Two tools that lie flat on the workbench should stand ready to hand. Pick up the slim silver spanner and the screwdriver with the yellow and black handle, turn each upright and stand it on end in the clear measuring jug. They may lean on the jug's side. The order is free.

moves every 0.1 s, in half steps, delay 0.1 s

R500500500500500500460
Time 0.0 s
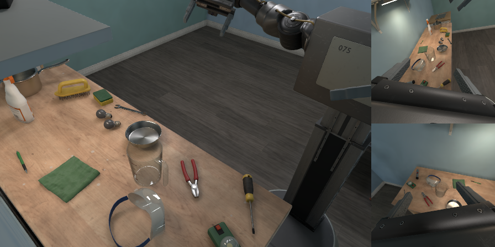C540 R513574454460550423408479534110e545569561 L581581374418542538555543571110e674560297

R495504503500502500460
R489512506500506497460
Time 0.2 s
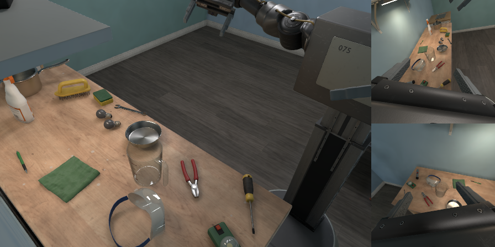C540 R513574454460550423408479534102e545569561 L581581374418542538555543571110e674560297

R476528516501514493460
R459546526501520490460
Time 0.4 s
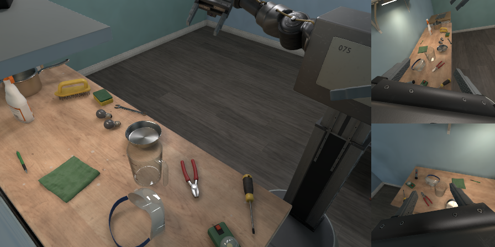C540 R512576455459550424409481537073e545570561 L581581374418542538555543571110e674560297

R446560535502526489464
R438570541503532487500
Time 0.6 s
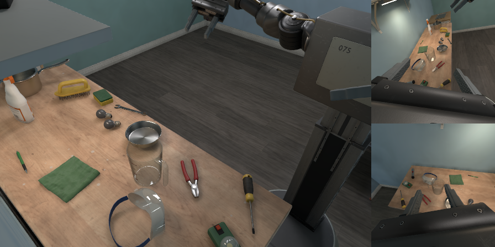C540 R507581457455552427411484544049e545572562 L581581374418542538555543571110e674560297

R437574546503536484500
R438574544502536486500
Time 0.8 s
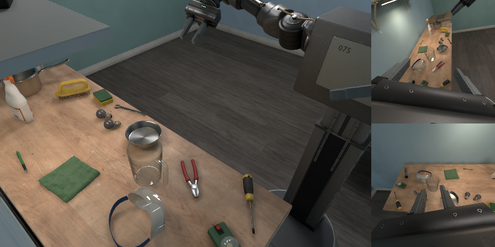C540 R500589462449555434417488554034e547572563 L581581374418542538555543571110e674560297

R438574541502534486500
R438576541503534484500
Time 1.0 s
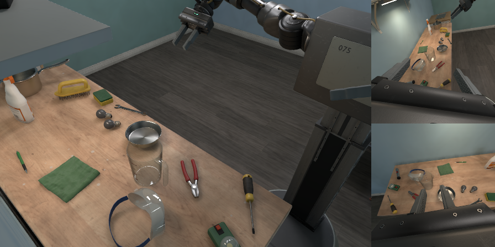C540 R493597467444559441424492564034e549572564 L581581374418542538555543571110e674560297

R439576543503534484500
R439578543503536484500
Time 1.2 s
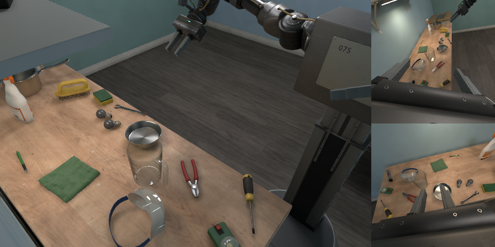C540 R487605471442563448431496573034e548572564 L581581374418542538555543571110e674560297

R443576541502534486500
R445576539502534486500
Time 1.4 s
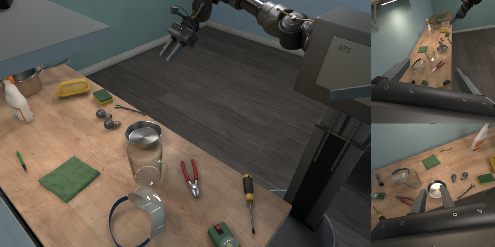C540 R481613475439566456441499581034e546573562 L581581374418542538555543571110e674560297

R449576538503534484500
R449576538503534484500
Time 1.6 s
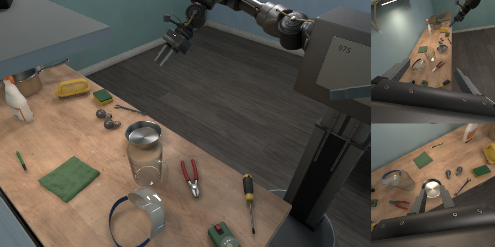C540 R475621480438570464451502587034e543574561 L581581374418542538555543571110e674560297

R450578536503534484500
R453578533503534487500
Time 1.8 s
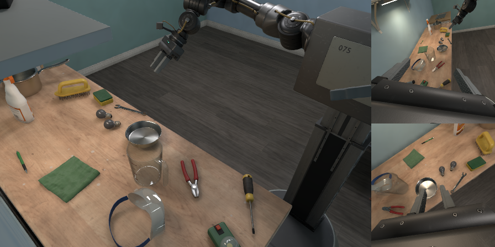C540 R470629484438574472462503593034e539576558 L581581374418542538555543571110e674560297

R456578533503536487500
R458578533503536484500
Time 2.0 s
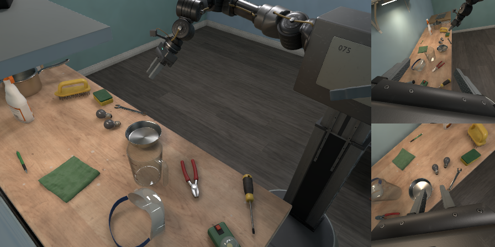C540 R465637487439577481475504597034e535579556 L581581374418542538555543571110e674560297

R461578530503534484500
R465580528502534486500
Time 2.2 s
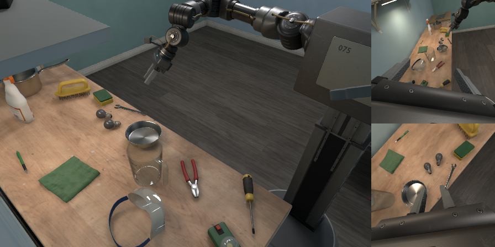C540 R460646491442581489487504599034e531584552 L581581374418542538555543571110e674560297

R466582526502534486500
R471580525502534486500
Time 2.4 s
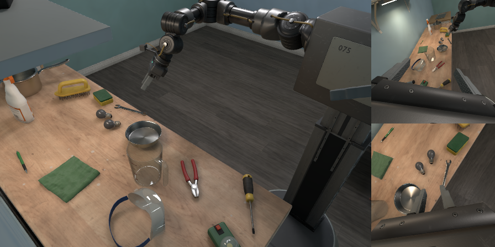C540 R457654494446584497500504600034e527589548 L581581374418542538555543571110e674560297

R473580522503534484500
R476582522503534484500
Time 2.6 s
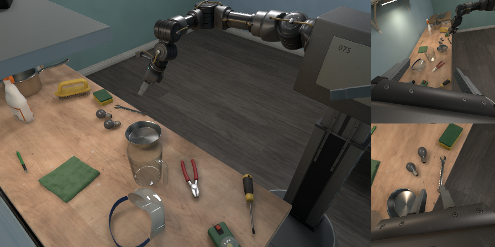C540 R453663496451587503512503599034e524594544 L581581374418542538555543571110e674560297

R479584519502532486500
R481584515503532487500
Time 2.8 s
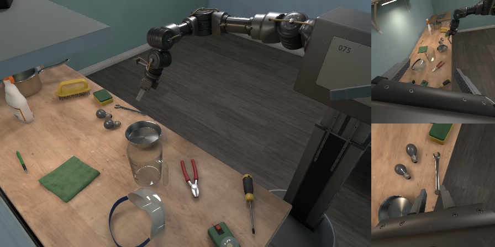C540 R451672499457590510525501597034e520600538 L581581374418542538555543571110e674560297

R485574511502524491500
R489562506501514496500
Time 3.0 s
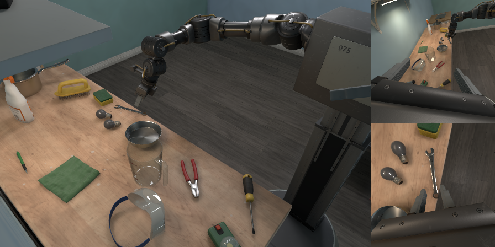C540 R449681500463591515535499594034e518605533 L581581374418542538555543571110e674560297

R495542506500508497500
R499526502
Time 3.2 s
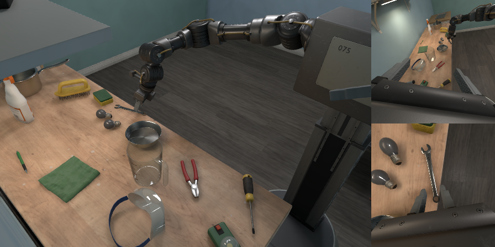C540 R448687501465592517539498592034e517609529 L581581374418542538555543571110e674560297

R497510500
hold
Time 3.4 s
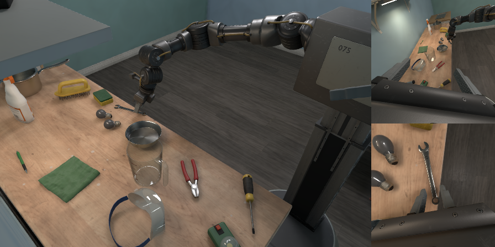C540 R448689501465592517540498592034e516610528 L581581374418542538555543571110e674560297

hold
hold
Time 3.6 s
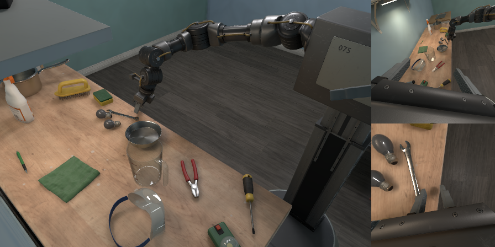C540 R448689501465592517540498592034e516610528 L581581374418542538555543571110e674560297

hold
R498498496
R494496489
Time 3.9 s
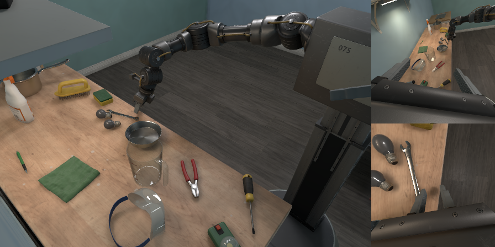C540 R448689501465592517540498592034e516610528 L581581374418542538555543571110e674560297

R484494478499498502500
R478494470496498502500
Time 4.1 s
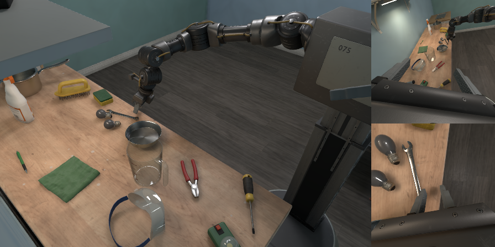C540 R447689500465592517540498592034e516611527 L581581374418542538555543571110e674560297

R476500466496496502500
R476504466495496503500
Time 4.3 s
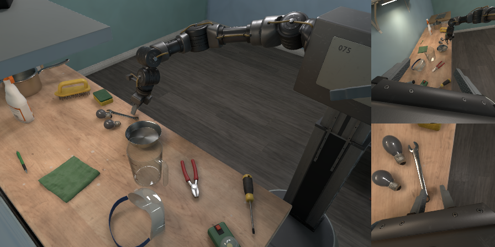C540 R444688496464592515539500592034e515611525 L581581374418542538555543571110e674560297

R483508477
R492508488496498502500
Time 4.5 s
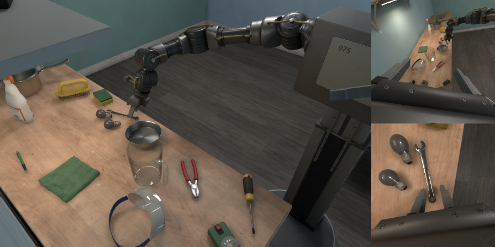C540 R442689493463592513537502593034e514612522 L581581374418542538555543571110e674560297

R497506497
R500502500
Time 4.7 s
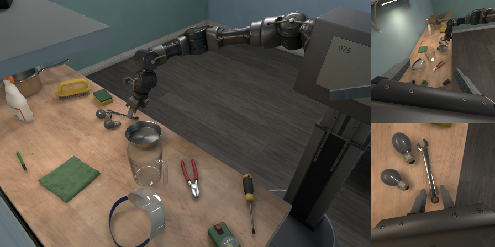C540 R441690492463592512537503593034e514613521 L581581374418542538555543571110e674560297

hold
hold
hold
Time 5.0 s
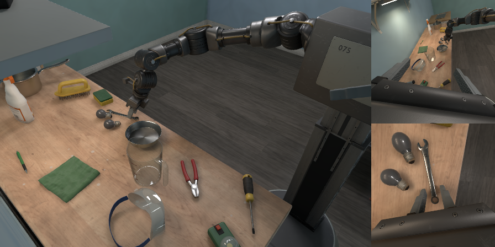C540 R441690492463592511537503593034e514613521 L581581374418542538555543571110e674560297

R499502502
R499506502
R497508500
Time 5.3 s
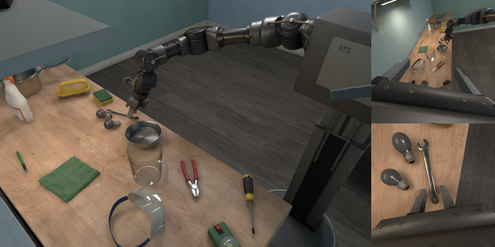C540 R441690492462592511537503593034e514613521 L581581374418542538555543571110e674560297

R498510499
R500512500
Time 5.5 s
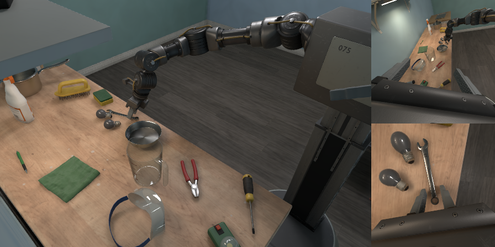C540 R441691492463592511537503593034e514613521 L581581374418542538555543571110e674560297

R500512500
R499512502
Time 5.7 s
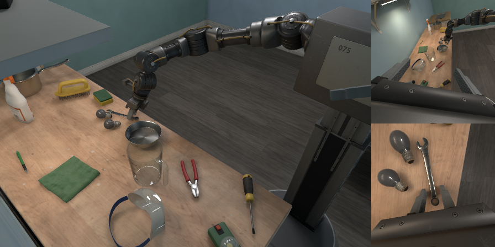C540 R440692492462592511537503593034e514614520 L581581374418542538555543571110e674560297

R500512500
R500500500
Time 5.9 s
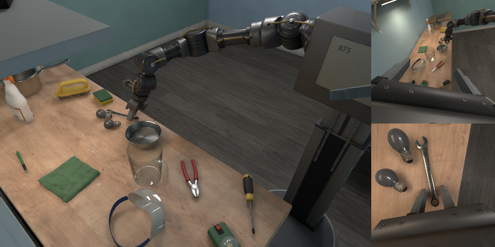C540 R440693492462592511537503593034e514614520 L581581374418542538555543571110e674560297

hold
hold
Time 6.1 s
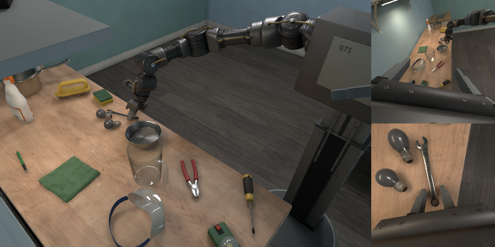C540 R440693492462592512537503593034e514615520 L582581374418542538555543571110e674560297

hold
hold
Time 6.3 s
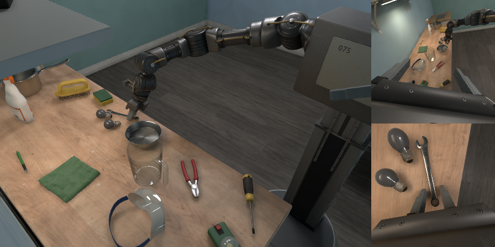C540 R440693492463592512537503593034e514614520 L581581374418542538555543571110e674560297

hold
R500500500500500500466
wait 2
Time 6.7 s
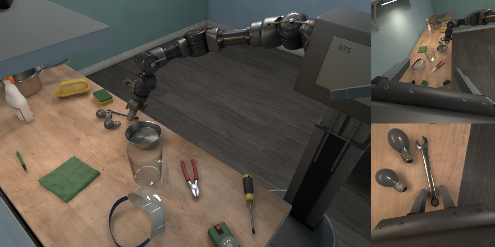C540 R440693492463592511537503593034e514614520 L581581374418542538555543571110e674560297

hold
R502502501
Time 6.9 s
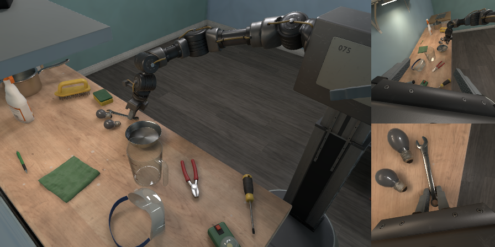C540 R440693492463592511537503593013e514614520 L581581374418542538555543571110e674560297

hold
hold
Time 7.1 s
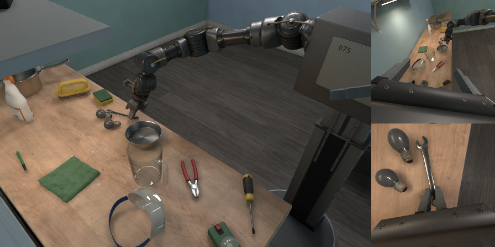C540 R440693492462592511537504593012e514614520 L581581374418542538555543571110e674560297

hold
R500494500
R501482498500502500500
R502454494496506499500
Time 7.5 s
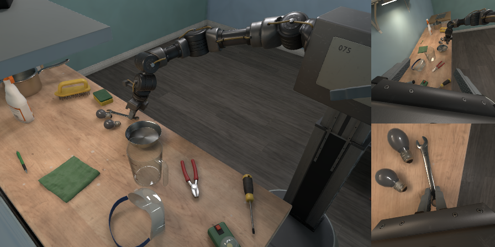C540 R440693492463592511537503593012e514614520 L581581374418542538555543571110e674560297

R505428491490510496500
R507412482484516491500
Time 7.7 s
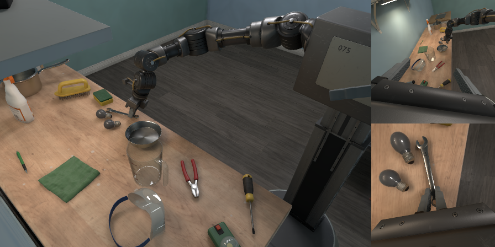C540 R441689492463592511538504592012e514613521 L581581374418542538555543571110e674560297

R510410474478520489500e485454493
R512414465475524486500e485448490
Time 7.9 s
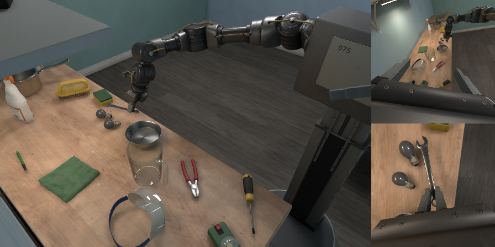C540 R441678489467594506545510589012e512607521 L581581374418542538555543571110e674560297

R512416462475526486500e487438491
R513420458475524486500e488434490
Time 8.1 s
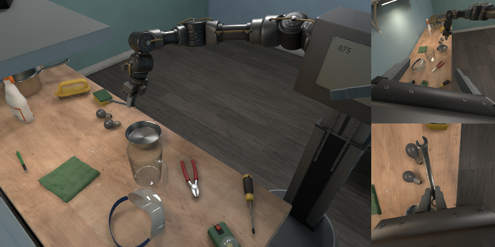C540 R442671487470596502551514585012e511604520 L581581374418542538555543571110e674560297

R515420455474524488500e490426496
R518422449472526486500e494432495 Le501502498
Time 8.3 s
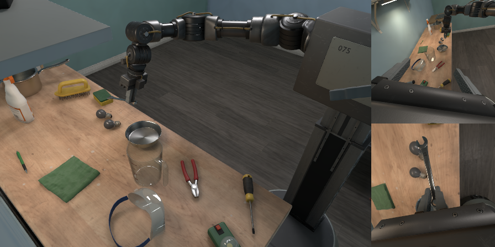C540 R443663482475597495559519578012e510597519 L581581374418542538555543571110e674560297

R519424445472526486500e497442492 Le500502500
R517428438475524486500e496448489
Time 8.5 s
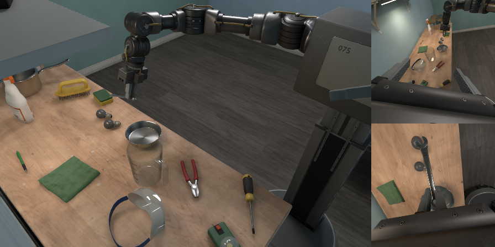C540 R445655477479597488568524570012e509590519 L581581374418542538555543571110e674560297

R518432436475524486500e498458490
R519436432474524488500e499462492
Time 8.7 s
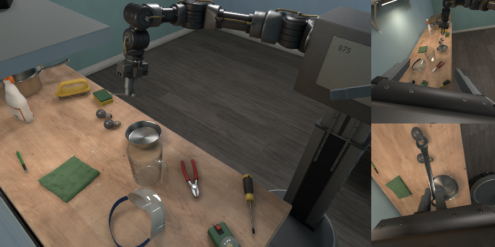C540 R447647471482596480575527561012e509584518 L581581374418542538555543571110e673560297

R520438428474524488500e501462493
R520442425474524488500e501466493
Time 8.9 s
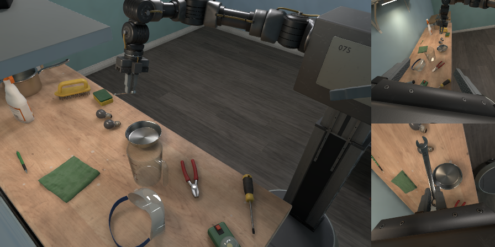C540 R449640464484595473581528551012e509580517 L581581374418542538555543571110e673560297

R522446423474524488500e501468493
R521452421474526488500e503472497
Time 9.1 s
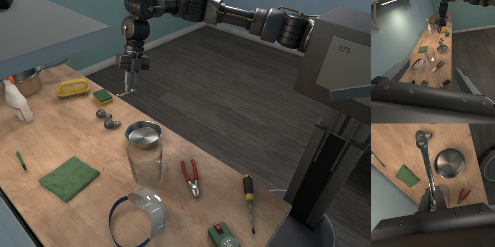C540 R451634456486593465587529541012e509576516 L581581374418542538555543571110e673560297

R523456419472526486500e501482496
R522460416472524486500e498496493
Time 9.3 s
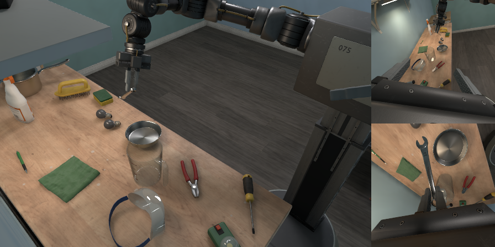C540 R453629448486590458591528530012e509573516 L581581374418542538555543571110e673560297

R522464416474524488500
R522470416474524488500
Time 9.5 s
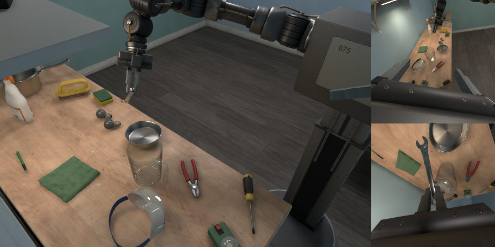C540 R455625439487586450595526519012e509572515 L581581374418542538555543571110e673560297

R521476415472524486500
R521482415472526486500
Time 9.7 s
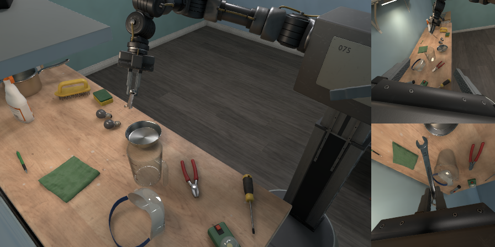C540 R458621430485581444597523508012e508574514 L581581374418542538555543571110e673560297

R520486416474526488500
R520490419474524488500
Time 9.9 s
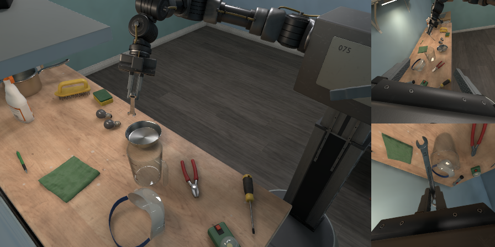C540 R460619421484576437598518497012e508576513 L581581374418542538555543571110e674560297

R520494422474524488500
R519500426475524486500
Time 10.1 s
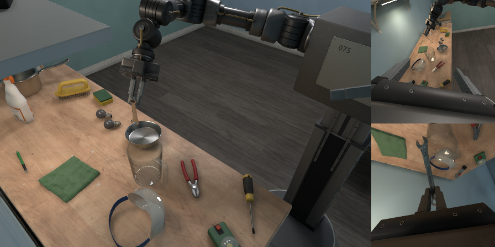C540 R462618412481571432598513487012e507578511 L581581374418542538555543571110e674560297

R515504437478520489500
R510504455482516493500
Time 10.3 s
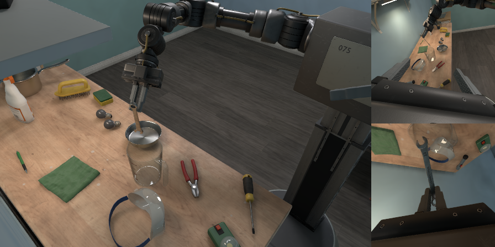C540 R464618404479565428597506477012e506581509 L581581374418542538555543571110e673560297

R508502473490510496500
hold
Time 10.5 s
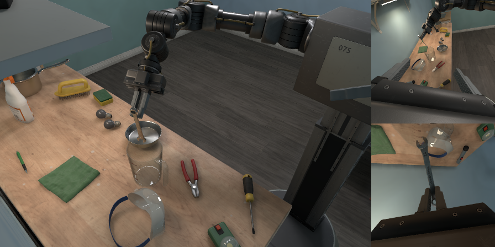C540 R465619399476561425596502471012e506583508 L581581374418542538555543571110e673560297

R503500497498500499500
hold
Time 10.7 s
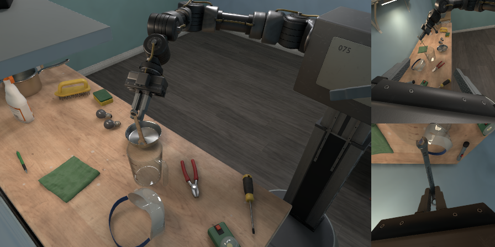C540 R465619397475560424595501469012e505584507 L581581374418542538555543571110e673560297

hold
R499506502
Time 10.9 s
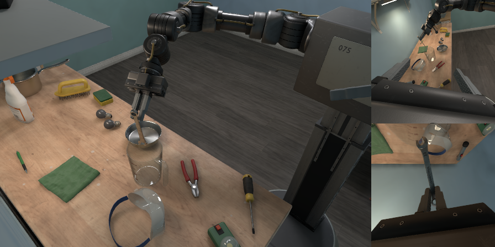C540 R465619397475560424595500469012e505584507 L581581374418542538555543571110e673560297

R499516502
R499540502
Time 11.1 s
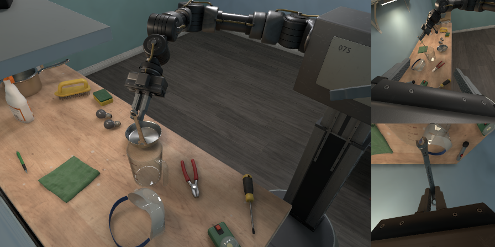C540 R465619397475560424595500469012e505584507 L581581374418542538555543571110e673560297

R499562502
R499582502
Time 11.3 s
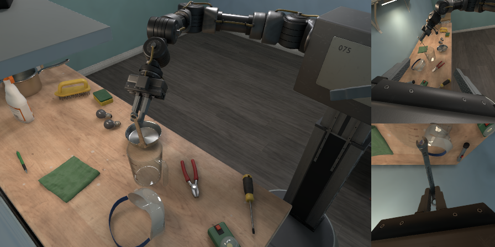C540 R465623397475560424595500469012e505586508 L581581374418542538555543571110e673560297

R500590500
R502594501
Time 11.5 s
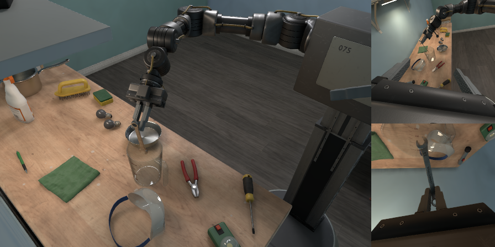C540 R465631397475560424595500469012e506590508 L581581374418542538555543571110e674560297

R502592501e501534496
R502582501e503532497
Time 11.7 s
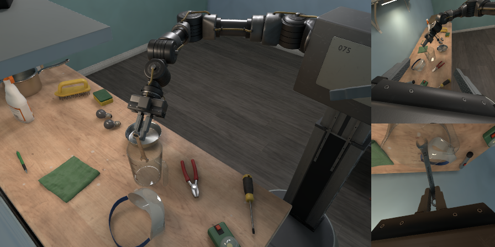C540 R465641397475560424595500469012e506594508 L581581374418542538555543571110e674560297

R500568500e502532494
R500550500e503522497
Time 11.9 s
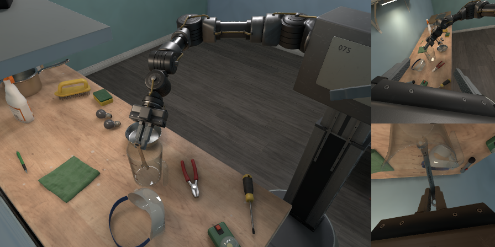C540 R465650397475560424595500469012e506598507 L581581374418542538555543571110e674560297

R502534501
R502520501
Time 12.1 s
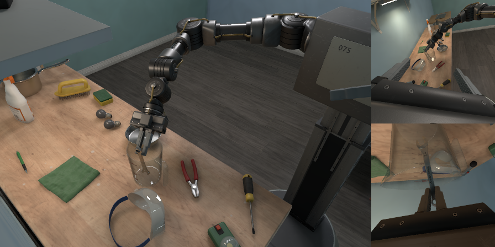C540 R465656397475560424595500469012e506600507 L581581374418542538555543571110e674560297

R502510501
hold
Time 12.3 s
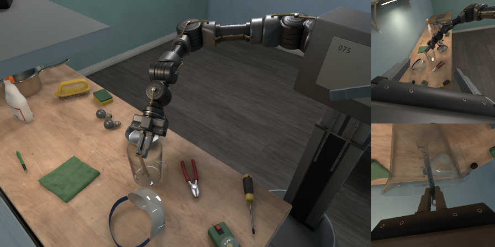C540 R465659398475560424595500469012e506601506 L581581374418542538555543571110e673560297

hold
hold
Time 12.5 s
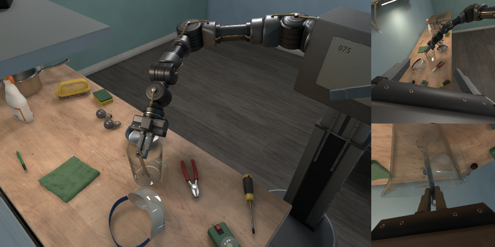C540 R465659398475560424595500469012e506602506 L581581374418542538555543571110e673560297

R500502500
R500506500
R500510500
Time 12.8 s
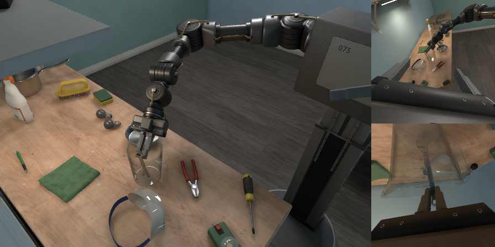C540 R465660398475560424595500469012e506602506 L581581374418542538555543571110e673560297

R502512501
R503512500
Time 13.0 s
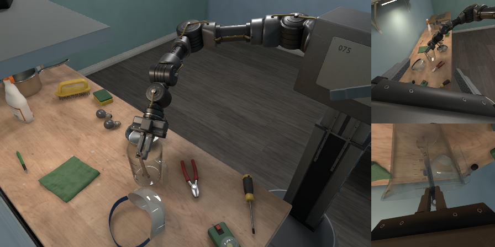C540 R465661397475560424595500469012e506602506 L581581374418542538555543571110e673560297

R500500500
R500500500
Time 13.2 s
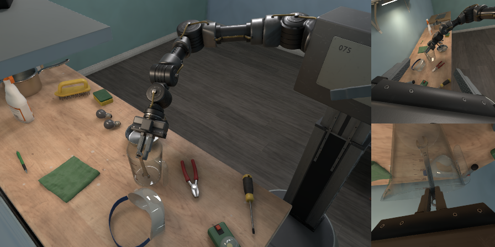C540 R465661398475560424595501469012e506603506 L582581374418542538555543571110e673560297

hold
hold
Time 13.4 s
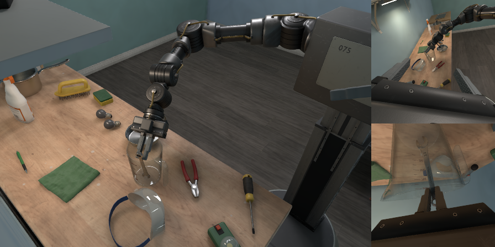C540 R465661397475560424595500469012e506603506 L581581374418542538555543571110e674560297

hold
hold
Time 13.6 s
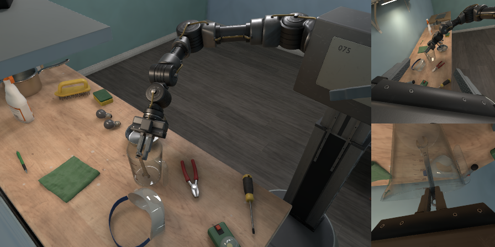C540 R465661397475560424595500469012e506602506 L581581374418542538555543571110e674560297

R500500500500500500515
R500500500
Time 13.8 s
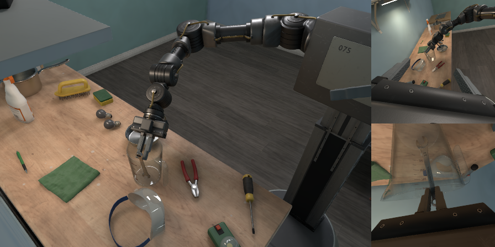C540 R465661398475560424595500469012e506603506 L581581374418542538555543571110e674560297

hold
hold
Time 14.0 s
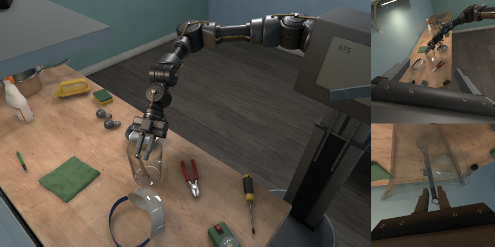C540 R465661397475560424595500469027e506603506 L581581374418542538555543571110e674560297

R502498501
R503494505
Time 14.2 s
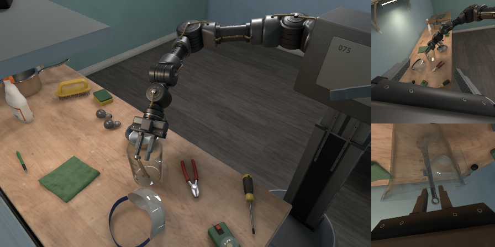C540 R465661398475560424595500469027e506603506 L581581374418542538555543571110e674560297

R504490511
R509480523502502501500
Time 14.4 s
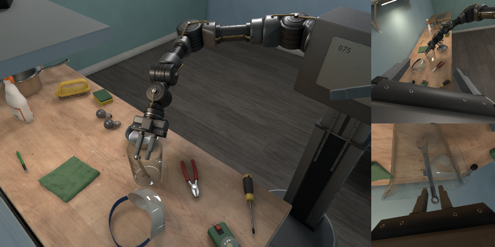C540 R465660398475560424595500469027e506602507 L581581374418542538555543571110e674560297

R514468536504502501500
R521450552507504501500
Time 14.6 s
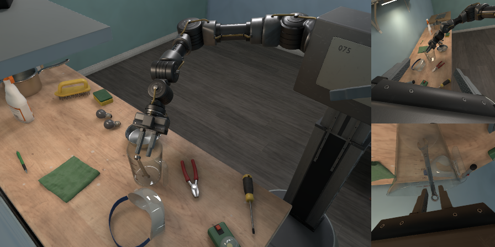C540 R466658401474561425595501468027e507601509 L581581374418542538555543571110e674560297

R527436563511504499500
R531430564517506499500
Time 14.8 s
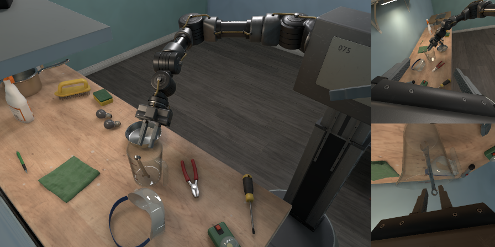C540 R469652407473563427594502467027e508598514 L581581374418542538555543571110e674560297

R533432560520508499500
R531436553520508499500
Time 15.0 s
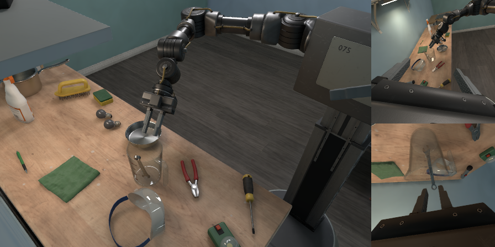C540 R472645414472567431594504465027e510594519 L581581374418542538555543571110e674560297

R526446544518506500500
R519462527514504499500
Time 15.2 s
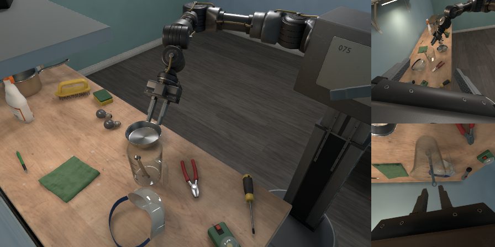C540 R475638419470571437593506463027e511589522 L581581374418542538555543571110e674560297

R511478515511504499500
R505492504506502500500
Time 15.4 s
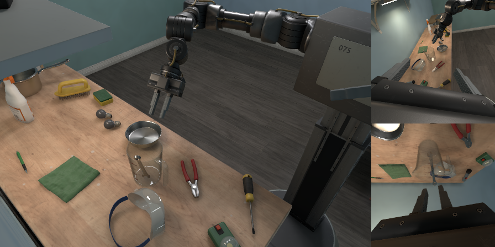C540 R477635422469574441592508462027e511587523 L581581374418542538555543571110e674560297

hold
hold
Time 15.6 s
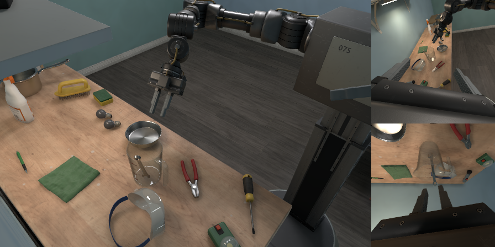C540 R477634422469575442592508461027e510586522 L581581374418542538555543571110e674560297

hold
R513502498501500498522
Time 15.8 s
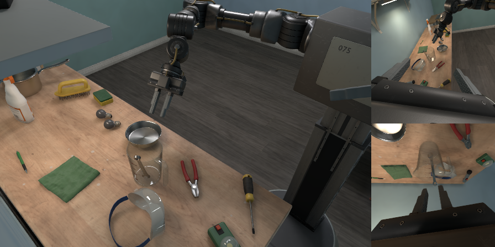C540 R477634422469575442592508461027e510586522 L581581374418542538555543571110e673560297

R531504492503498500500
R557508483506496500500e493490481
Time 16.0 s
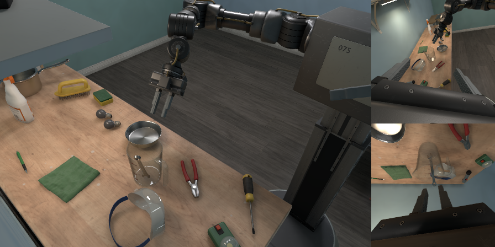C540 R479635421469576442592508461032e510586522 L581581374418542538555543571110e673560297

R579512476510494498500e488488468
R599518472513494498500e482488450
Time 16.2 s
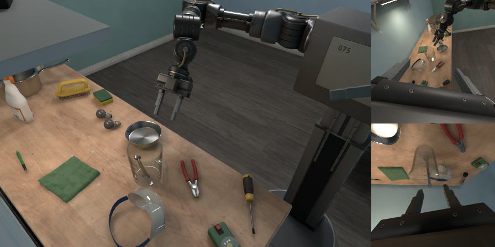C540 R486636419470577444593509463049e510585520 L581581374418542538555543571110e673560297

R607520468513492498500e480486438
R610524468513492498500
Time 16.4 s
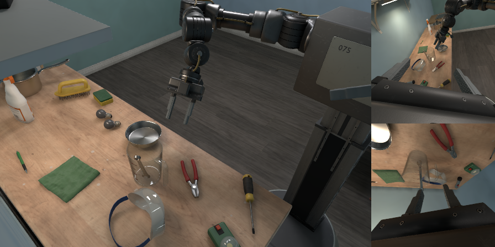C540 R496638416472580446593510466049e508584515 L581581374418542538555543571110e673560297

R608526470514492496500
R607528468514492496500e484464393
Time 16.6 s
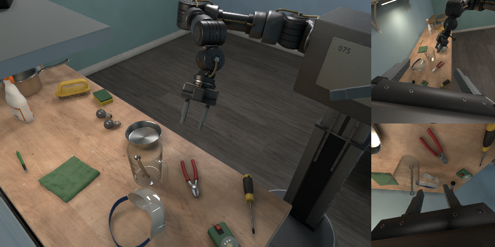C540 R508640413474582449595510469049e506582507 L581581374418542538555543571110e674561297

R607530468514492496500e492438384
R604534469514492496500e504432371
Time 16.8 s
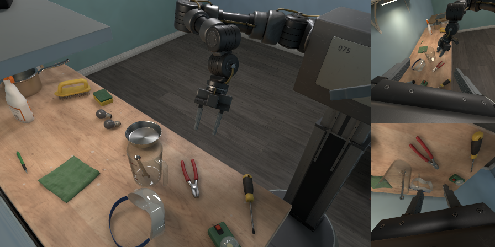C540 R519643410477585452596511472049e504579496 L581581374418542538555543571110e674560297

R606540470515490495500e516442360
R600548470517490496500e525462352
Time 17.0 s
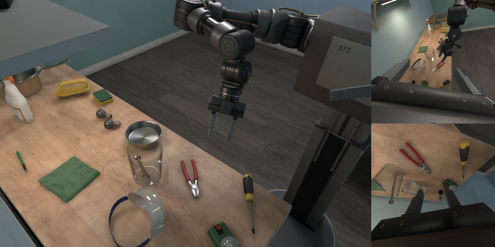C540 R530647406479587456596511476049e504572483 L581581374418542538555543571110e673560297

R593556472517490496500e534488354
R586568474517490496500
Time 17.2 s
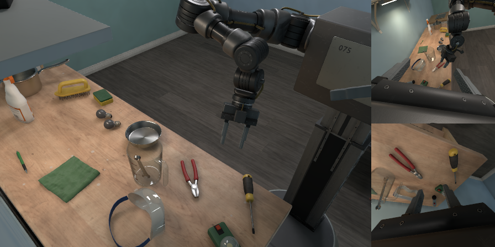C540 R540652403482590461597511480049e506567467 L581581374418542538555543571110e673560297

R578580475517490496500
R561590479517490496500
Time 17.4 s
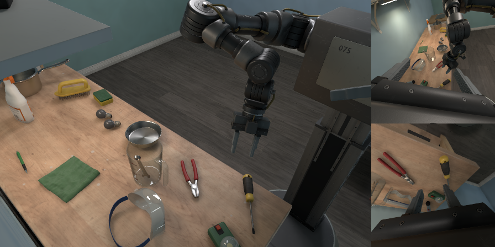C540 R549660400484593466598511484049e510569453 L581581374418542538555543571110e673560297

R544592483515490495500
R525582490511492496500
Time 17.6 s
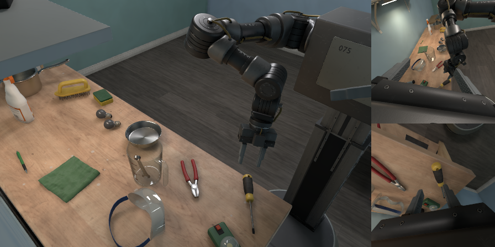C540 R555670398487595471599510488049e513576442 L581581374418542538555543571110e673560297

R511566494507496498500
R503540497
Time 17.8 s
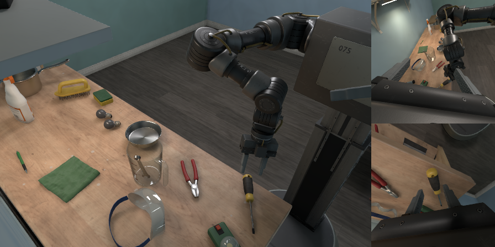C540 R557678397489596475599509491049e515584438 L581581374418542538555543571110e673560297

R501522498
hold
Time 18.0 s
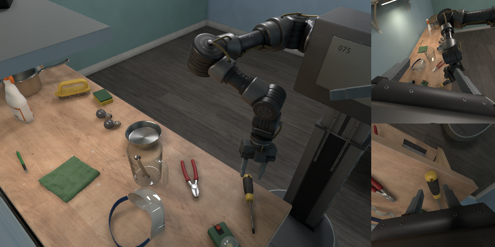C540 R557682396489596475599509491049e515589437 L581581374418542538555543571110e673560297

R500502500
hold
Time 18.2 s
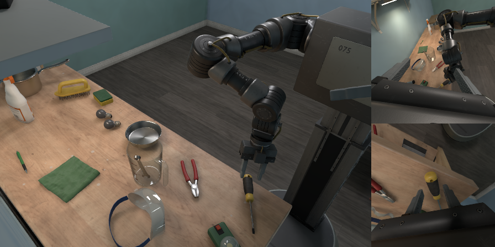C540 R557683396489596475599509491049e515590437 L581581374418542538555543571110e673560297

hold
R498506499500498500500
R498514496
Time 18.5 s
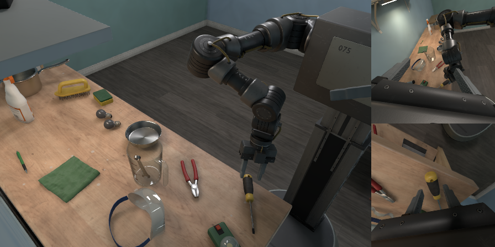C540 R557683396489596475599509491049e515590437 L581581374418542538555543571110e674560297

R497526495500498500500
R497534492500498500500e503524500
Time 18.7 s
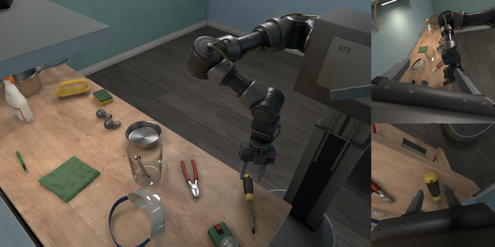C540 R557685396489596475599509492049e515591437 L581581374418542538555543571110e674560297

R495534493500498500500
R497528495
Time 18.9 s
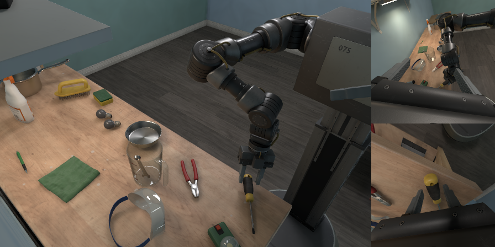C540 R556689395489596475599509493049e515594438 L581581374418542538555543571110e674560297

R498520499
R500512500
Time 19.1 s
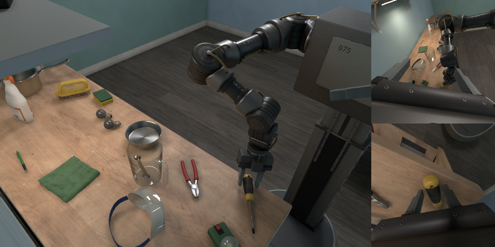C540 R556691394489596475599509493049e515596438 L581581374418542538555543571110e673560297

hold
hold
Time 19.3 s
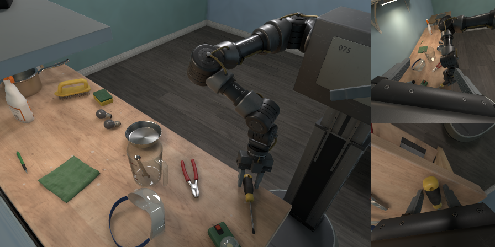C540 R556692394489596475599509493049e515598438 L581581374418542538555543571110e673560297

hold
R500500500500500500460
R500500500500500500460
R500500500500500500460
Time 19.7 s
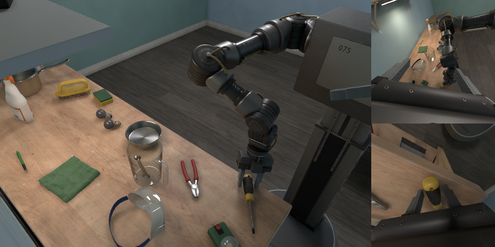C540 R556692394489596475599509493049e515598438 L581581374418542538555543571110e673560297

R500500500500500500460
hold
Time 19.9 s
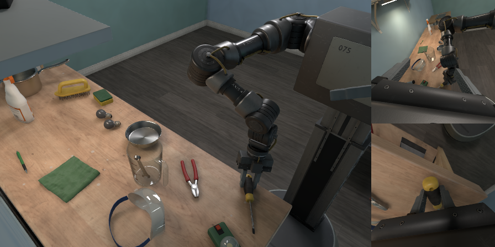C540 R556692394489596475599509493032e515598438 L581581374418542538555543571110e673560297

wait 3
R500492500
R500480500500498500500
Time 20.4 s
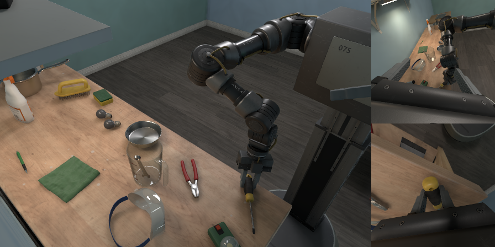C540 R556692394489596475599509493032e515598438 L581581374418542538555543571110e673560297

R497452500502494504500
R492428503503490508500
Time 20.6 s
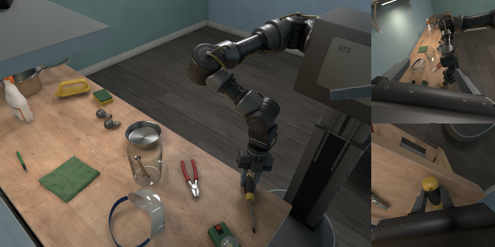C540 R556691394490596475599509494032e515597438 L581581374418542538555543571110e674560297

R485412502508484515500
R478408504513476519500e522388474
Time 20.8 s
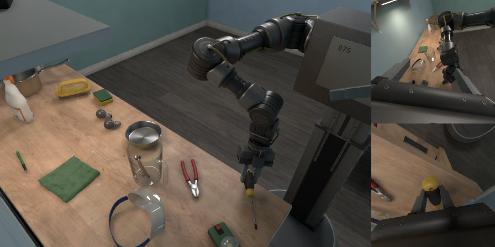C540 R555684395488596476599512497032e515590437 L581581374418542538555543571110e674560297

R473410506516472522500e528376477
R469416508516472522500e529390488
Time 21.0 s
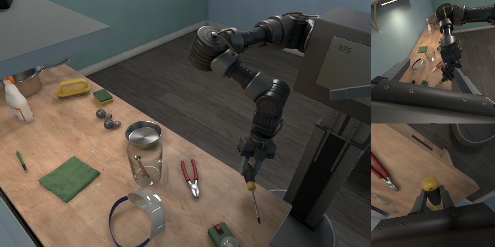C540 R553674395483596478598518506032e517579434 L581581374418542538555543571110e674560297

R464420508514472523500e534392495
R460422510514470523500e533398505
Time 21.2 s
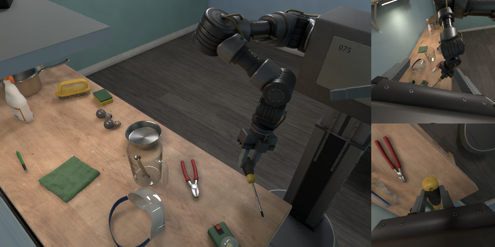C540 R550665396478596482595525517032e520567433 L581581374418542538555543571110e673560297

R455422509513472522500e527410518
R454426507514472520500e520428526
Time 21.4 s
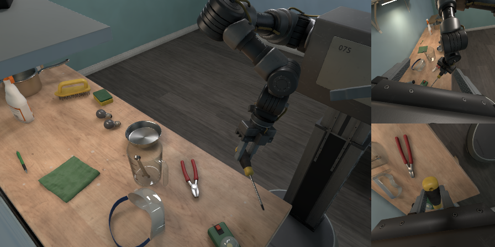C540 R545657397472595484590532529032e524556433 L581581374418542538555543571110e673560297

R450428509516472522500e525424527
R444428510514472523500e528424529
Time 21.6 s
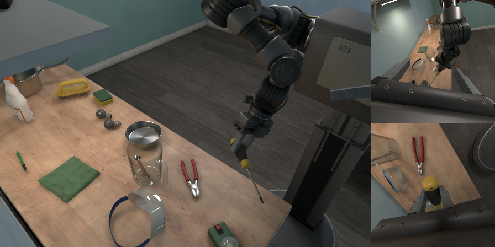C540 R541649398466593486584537540032e526548436 L581581374418542538555543571110e674560297

R441432510513472522500e519440535
R440434511513472522500
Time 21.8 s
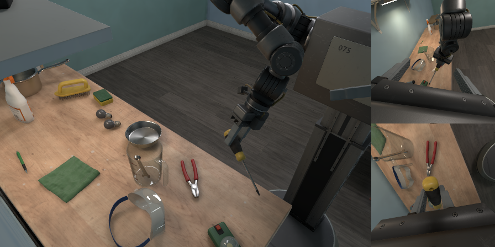C540 R533640399459590487574542553032e529537441 L581581374418542538555543571110e673560297

R437438512513472522500
R433440510514472523500
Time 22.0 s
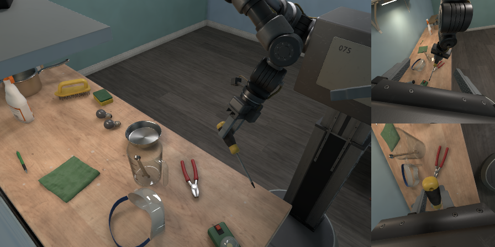C540 R529635400455588487567543560032e529535444 L581581374418542538555543571110e674560297

R430444511514472523500
R427446511514472523500
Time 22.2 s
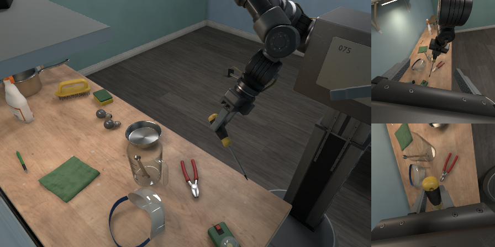C540 R522628401449585487557545569032e529532448 L581581374418542538555543571110e674560297

R427450511513470522500
R427456511513470522500
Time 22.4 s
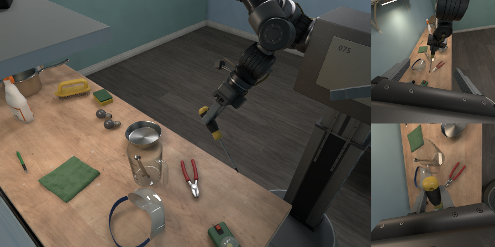C540 R514623402444581486546545577032e528530453 L581581374418542538555543571110e674560297

R423460512513472525500e488494548
R421462511513472525500e486498549
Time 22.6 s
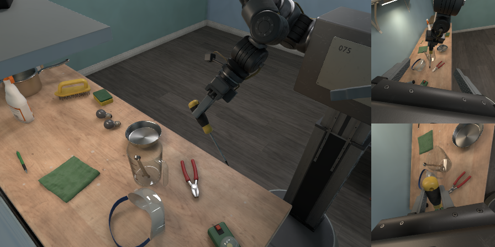C540 R506618403440578483533544583032e526530459 L581581374418542538555543571110e674560297

R424468511514472523500e480506554
R424472511513470522500
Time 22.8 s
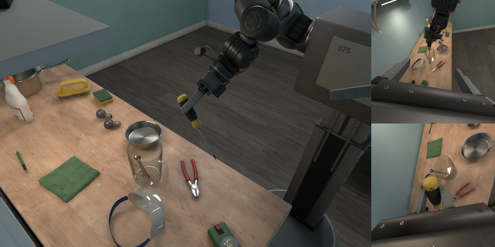C540 R498614405435573481521542588032e525529464 L581581374418542538555543571110e674560297

R423476510513470522500
R421480511514472523500
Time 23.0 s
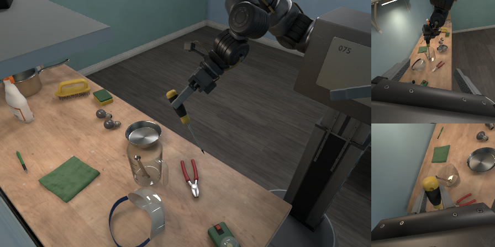C540 R490611406431569477508539592032e523531470 L581581374418542538555543571110e674560297

R423486512514472523500e463544564
R426490509513470522500e456564575
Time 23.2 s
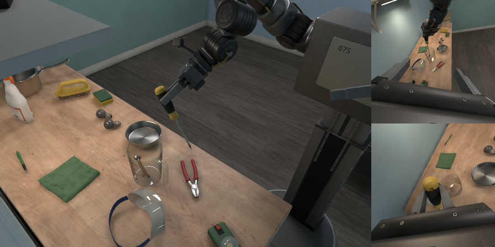C540 R482609407429565474496534594032e520534476 L581581374418542538555543571110e674560297

R426494509513470522500e455580580
R428498509513470522500e465574573
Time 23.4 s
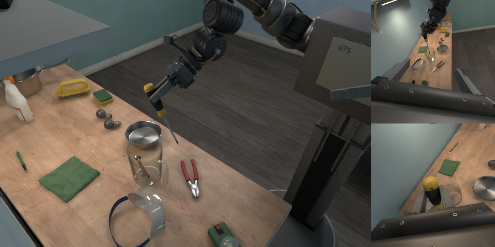C540 R474608408427561469483528595032e515540484 L581581374418542538555543571110e674560297

R434502509513472522500
R444502507511476520500
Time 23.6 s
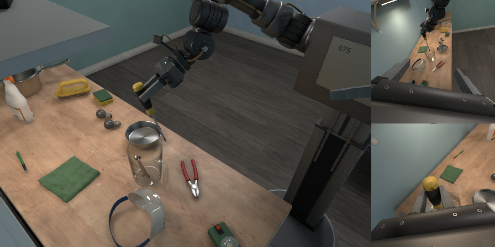C540 R466608409426557464472522593032e511548491 L581581374418542538555543571110e674560297

R461502506508482515500
R477500502505488510500
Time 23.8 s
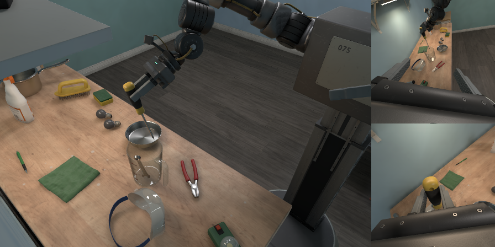C540 R459608410425553460462515591032e510553497 L581581374418542538555543571110e673560297

hold
R498500499
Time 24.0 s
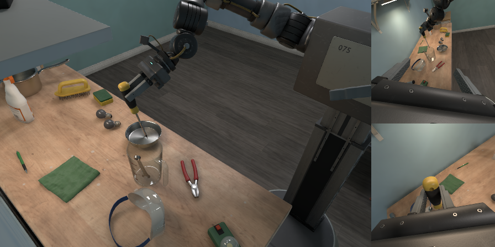C540 R456608410425551458458512590032e510555500 L581581374418542538555543571110e673560297

hold
hold
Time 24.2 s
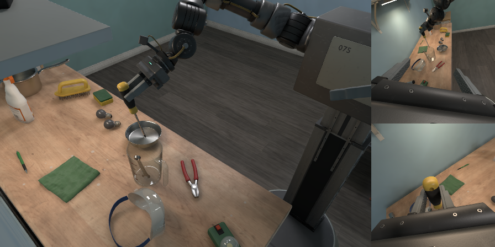C540 R456608410425551458457511590032e509555500 L581581374418542538555543571110e673560297

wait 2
R503500500
R504500498
hold
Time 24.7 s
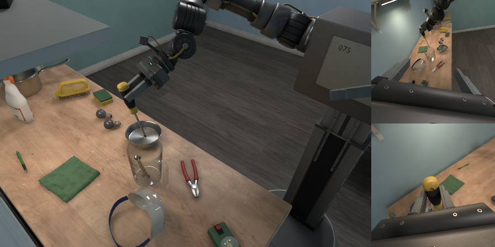C540 R456609410425551458457511590032e510555500 L581581374418542538555543571110e673560297

hold
hold
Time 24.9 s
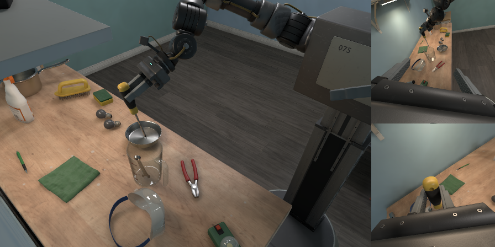C540 R457609410425551458457511590032e509555500 L581581374418542538555543571110e673560297

R500508500500498500500
R499520502
R499542502e490532502
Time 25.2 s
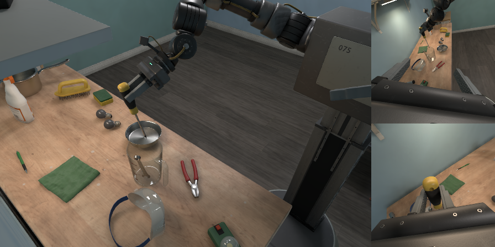C540 R457609410425551457457511589032e509556500 L581581374418542538555543571110e673560297

R499562502e486548501
R500582500
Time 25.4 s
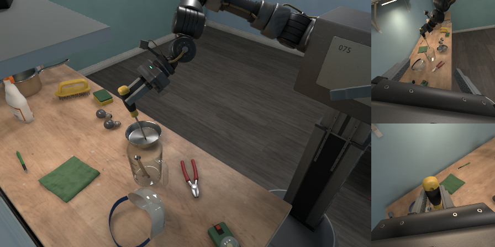C540 R456613410425551457456511589032e509558500 L581581374418542538555543571110e673560297

R500592500
R502594501
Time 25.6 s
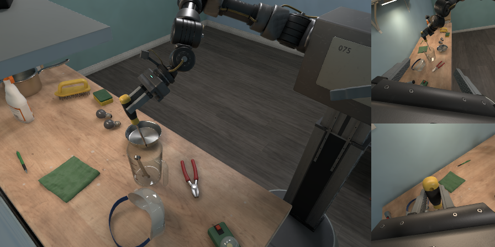C540 R456621410425551457456511589032e507564500 L581581374418542538555543571110e674560297

R502594501
R502582501e492558501
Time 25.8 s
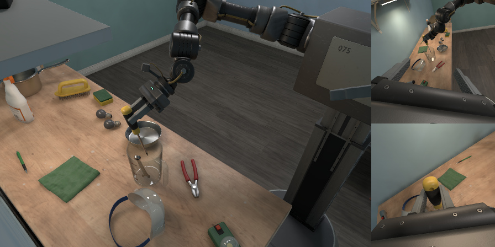C540 R456632410425551457456511589032e505570500 L581581374418542538555543571110e674560297

R502570501e493550499
R502552501e496536499
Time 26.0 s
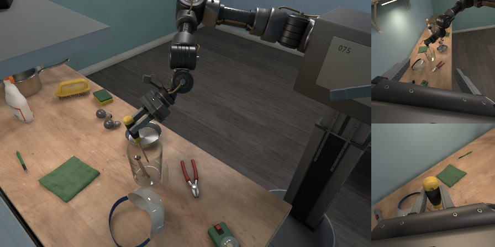C540 R456641410425551457456511589032e504576499 L581581374418542538555543571110e674560297

R502534501
R502520501
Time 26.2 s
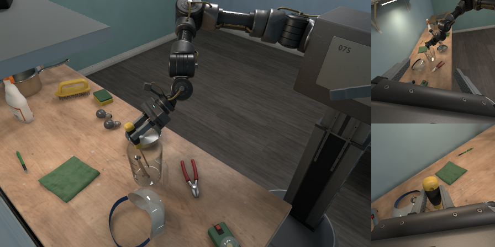C540 R456647410425551457457511589032e504580499 L581581374418542538555543571110e673560297

R500510500
hold
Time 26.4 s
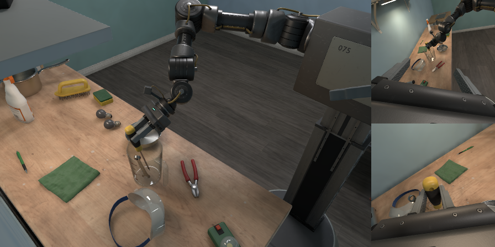C540 R456649410425551457456511589032e504581499 L581581374418542538555543571110e673560297

hold
hold
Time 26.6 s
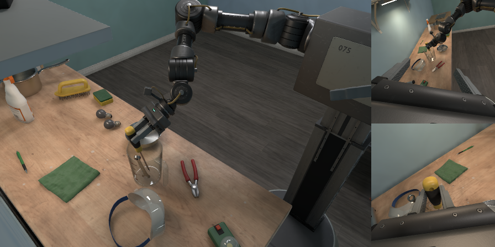C540 R456650410425551457456511589032e504582499 L581581374418542538555543571110e673560297

R502502501
R502506501
R502510501
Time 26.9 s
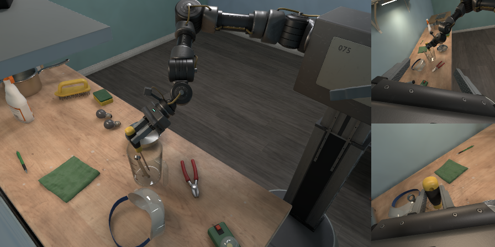C540 R456650410425551457456511589032e504582499 L581581374418542538555543571110e673560297

R500510500
R500512500
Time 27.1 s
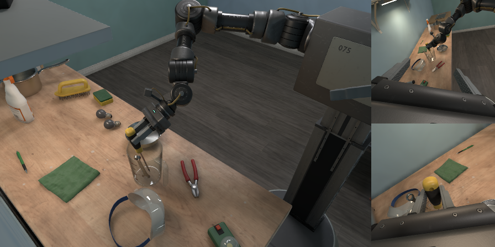C540 R456651410425551457456511589032e504582499 L581581374418542538555543571110e674560297

R500500500
hold
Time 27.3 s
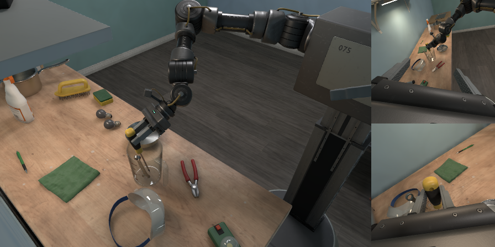C540 R456652410425551457456511589032e504583499 L581581374418542538555543571110e673560297

hold
hold
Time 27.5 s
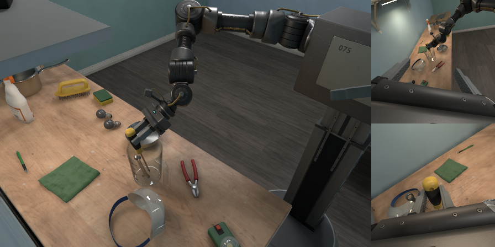C540 R456652410425551457456511589032e504583499 L581581374418542538555543571110e674560297

hold
hold
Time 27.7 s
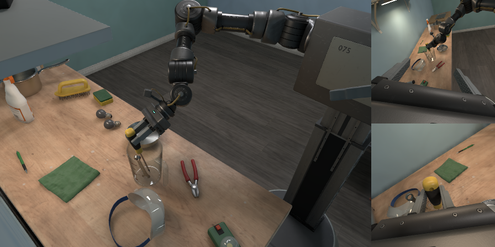C540 R456652410426551457456511589032e504583499 L581581374418542538555543571110e674560297

R500500500500500500516
hold
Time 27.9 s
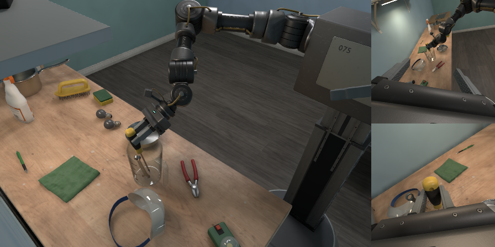C540 R456652410425551457456511589032e504583499 L581581374418542538555543571110e674560297

hold
R501498498
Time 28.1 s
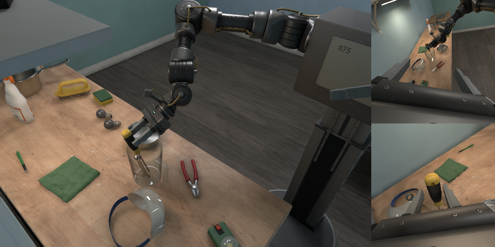C540 R456652410425551457456511589048e504583499 L581581374418542538555543571110e674560297

hold
R504498501
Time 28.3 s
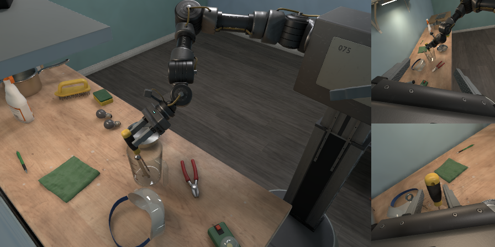C540 R456652410425551457456511589048e504583499 L581581374418542538555543571110e674560297

R506496505
R515488510501500498500
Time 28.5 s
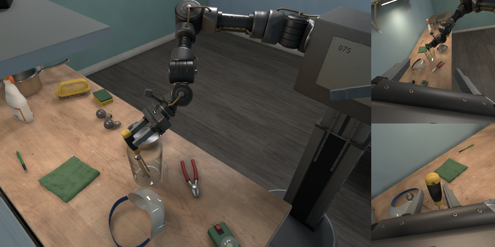C540 R457651410425551457456511589048e504583499 L581581374418542538555543571110e674560297

R528478516
R544464525504500495500
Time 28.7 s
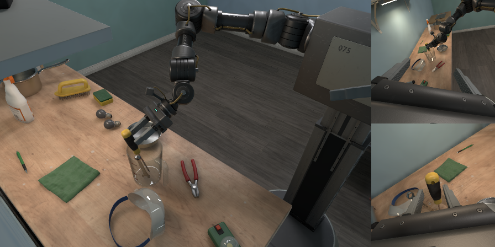C540 R459650412426552457456511589048e504582500 L581581374418542538555543571110e674560297

R559452533505500491500
R566442536509500487500e508444509
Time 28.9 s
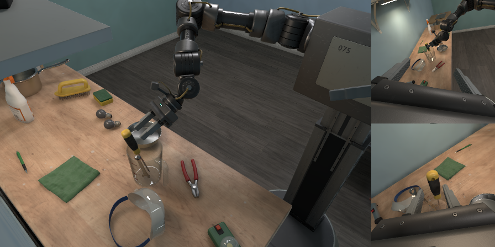C540 R464646414427554458456511589048e505580502 L581581374418542538555543571110e673560297

R569438539512502484500e510430498
R561438537512502484500e512428495
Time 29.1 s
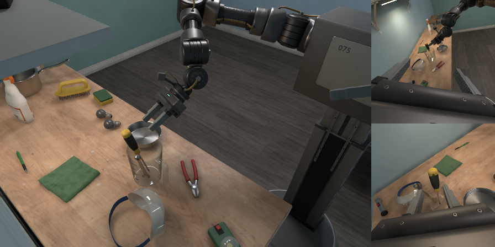C540 R471640418430558459457510589048e506575504 L581581374418542538555543571110e674560297

R553442533512502484500
R540456527512502484500
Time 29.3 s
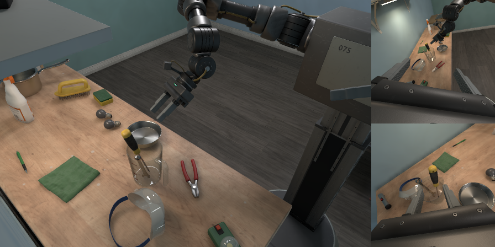C540 R477633422433564462457510590048e507568504 L581581374418542538555543571110e674560297

R525470517509502487500
R513484509
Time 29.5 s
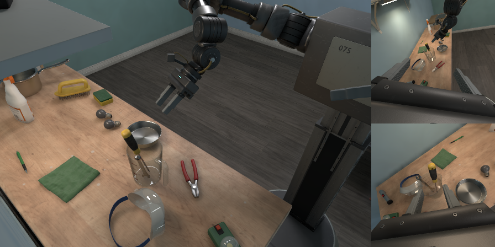C540 R481629425437569464458509591048e508562505 L581581374418542538555543571110e674560297

hold
hold
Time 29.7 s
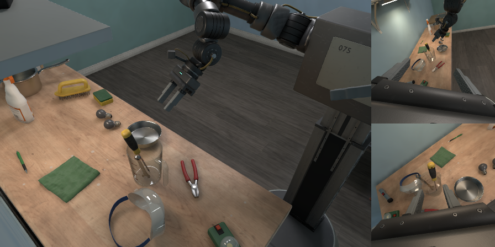C540 R482628425438570465459508591048e509560505 L581581374418542538555543571110e674560297

hold
hold
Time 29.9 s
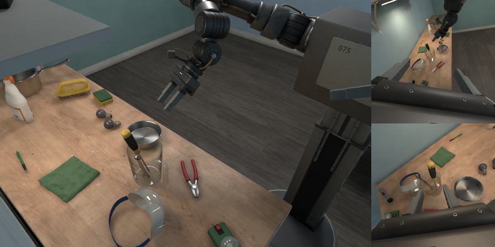C540 R482628425438570465459508591048e509560505 L581581374418542538555543571110e673560297

hold
hold
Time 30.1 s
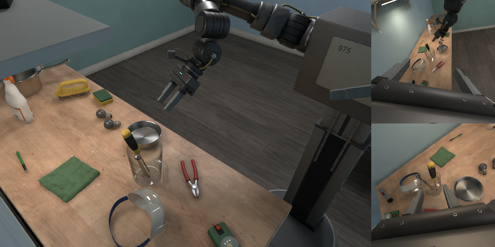C540 R482628425438570465459508591048e509560504 L581581374418542538555543571110e673560297

hold
hold
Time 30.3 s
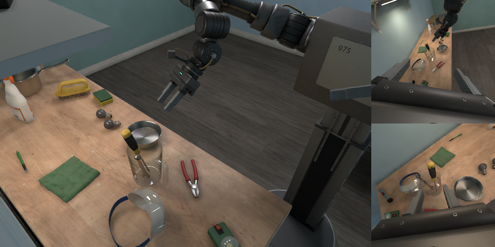C540 R482628425438570465459508591048e509560504 L581581374418542538555543571110e673560297

hold
hold
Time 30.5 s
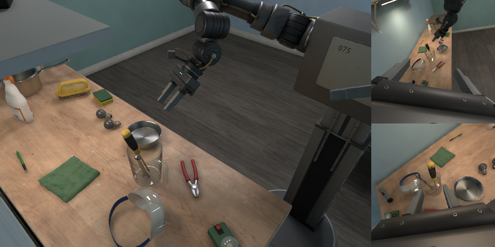C540 R482628425438570466459508591048e509560504 L581581374418542538555543571110e673560297

done
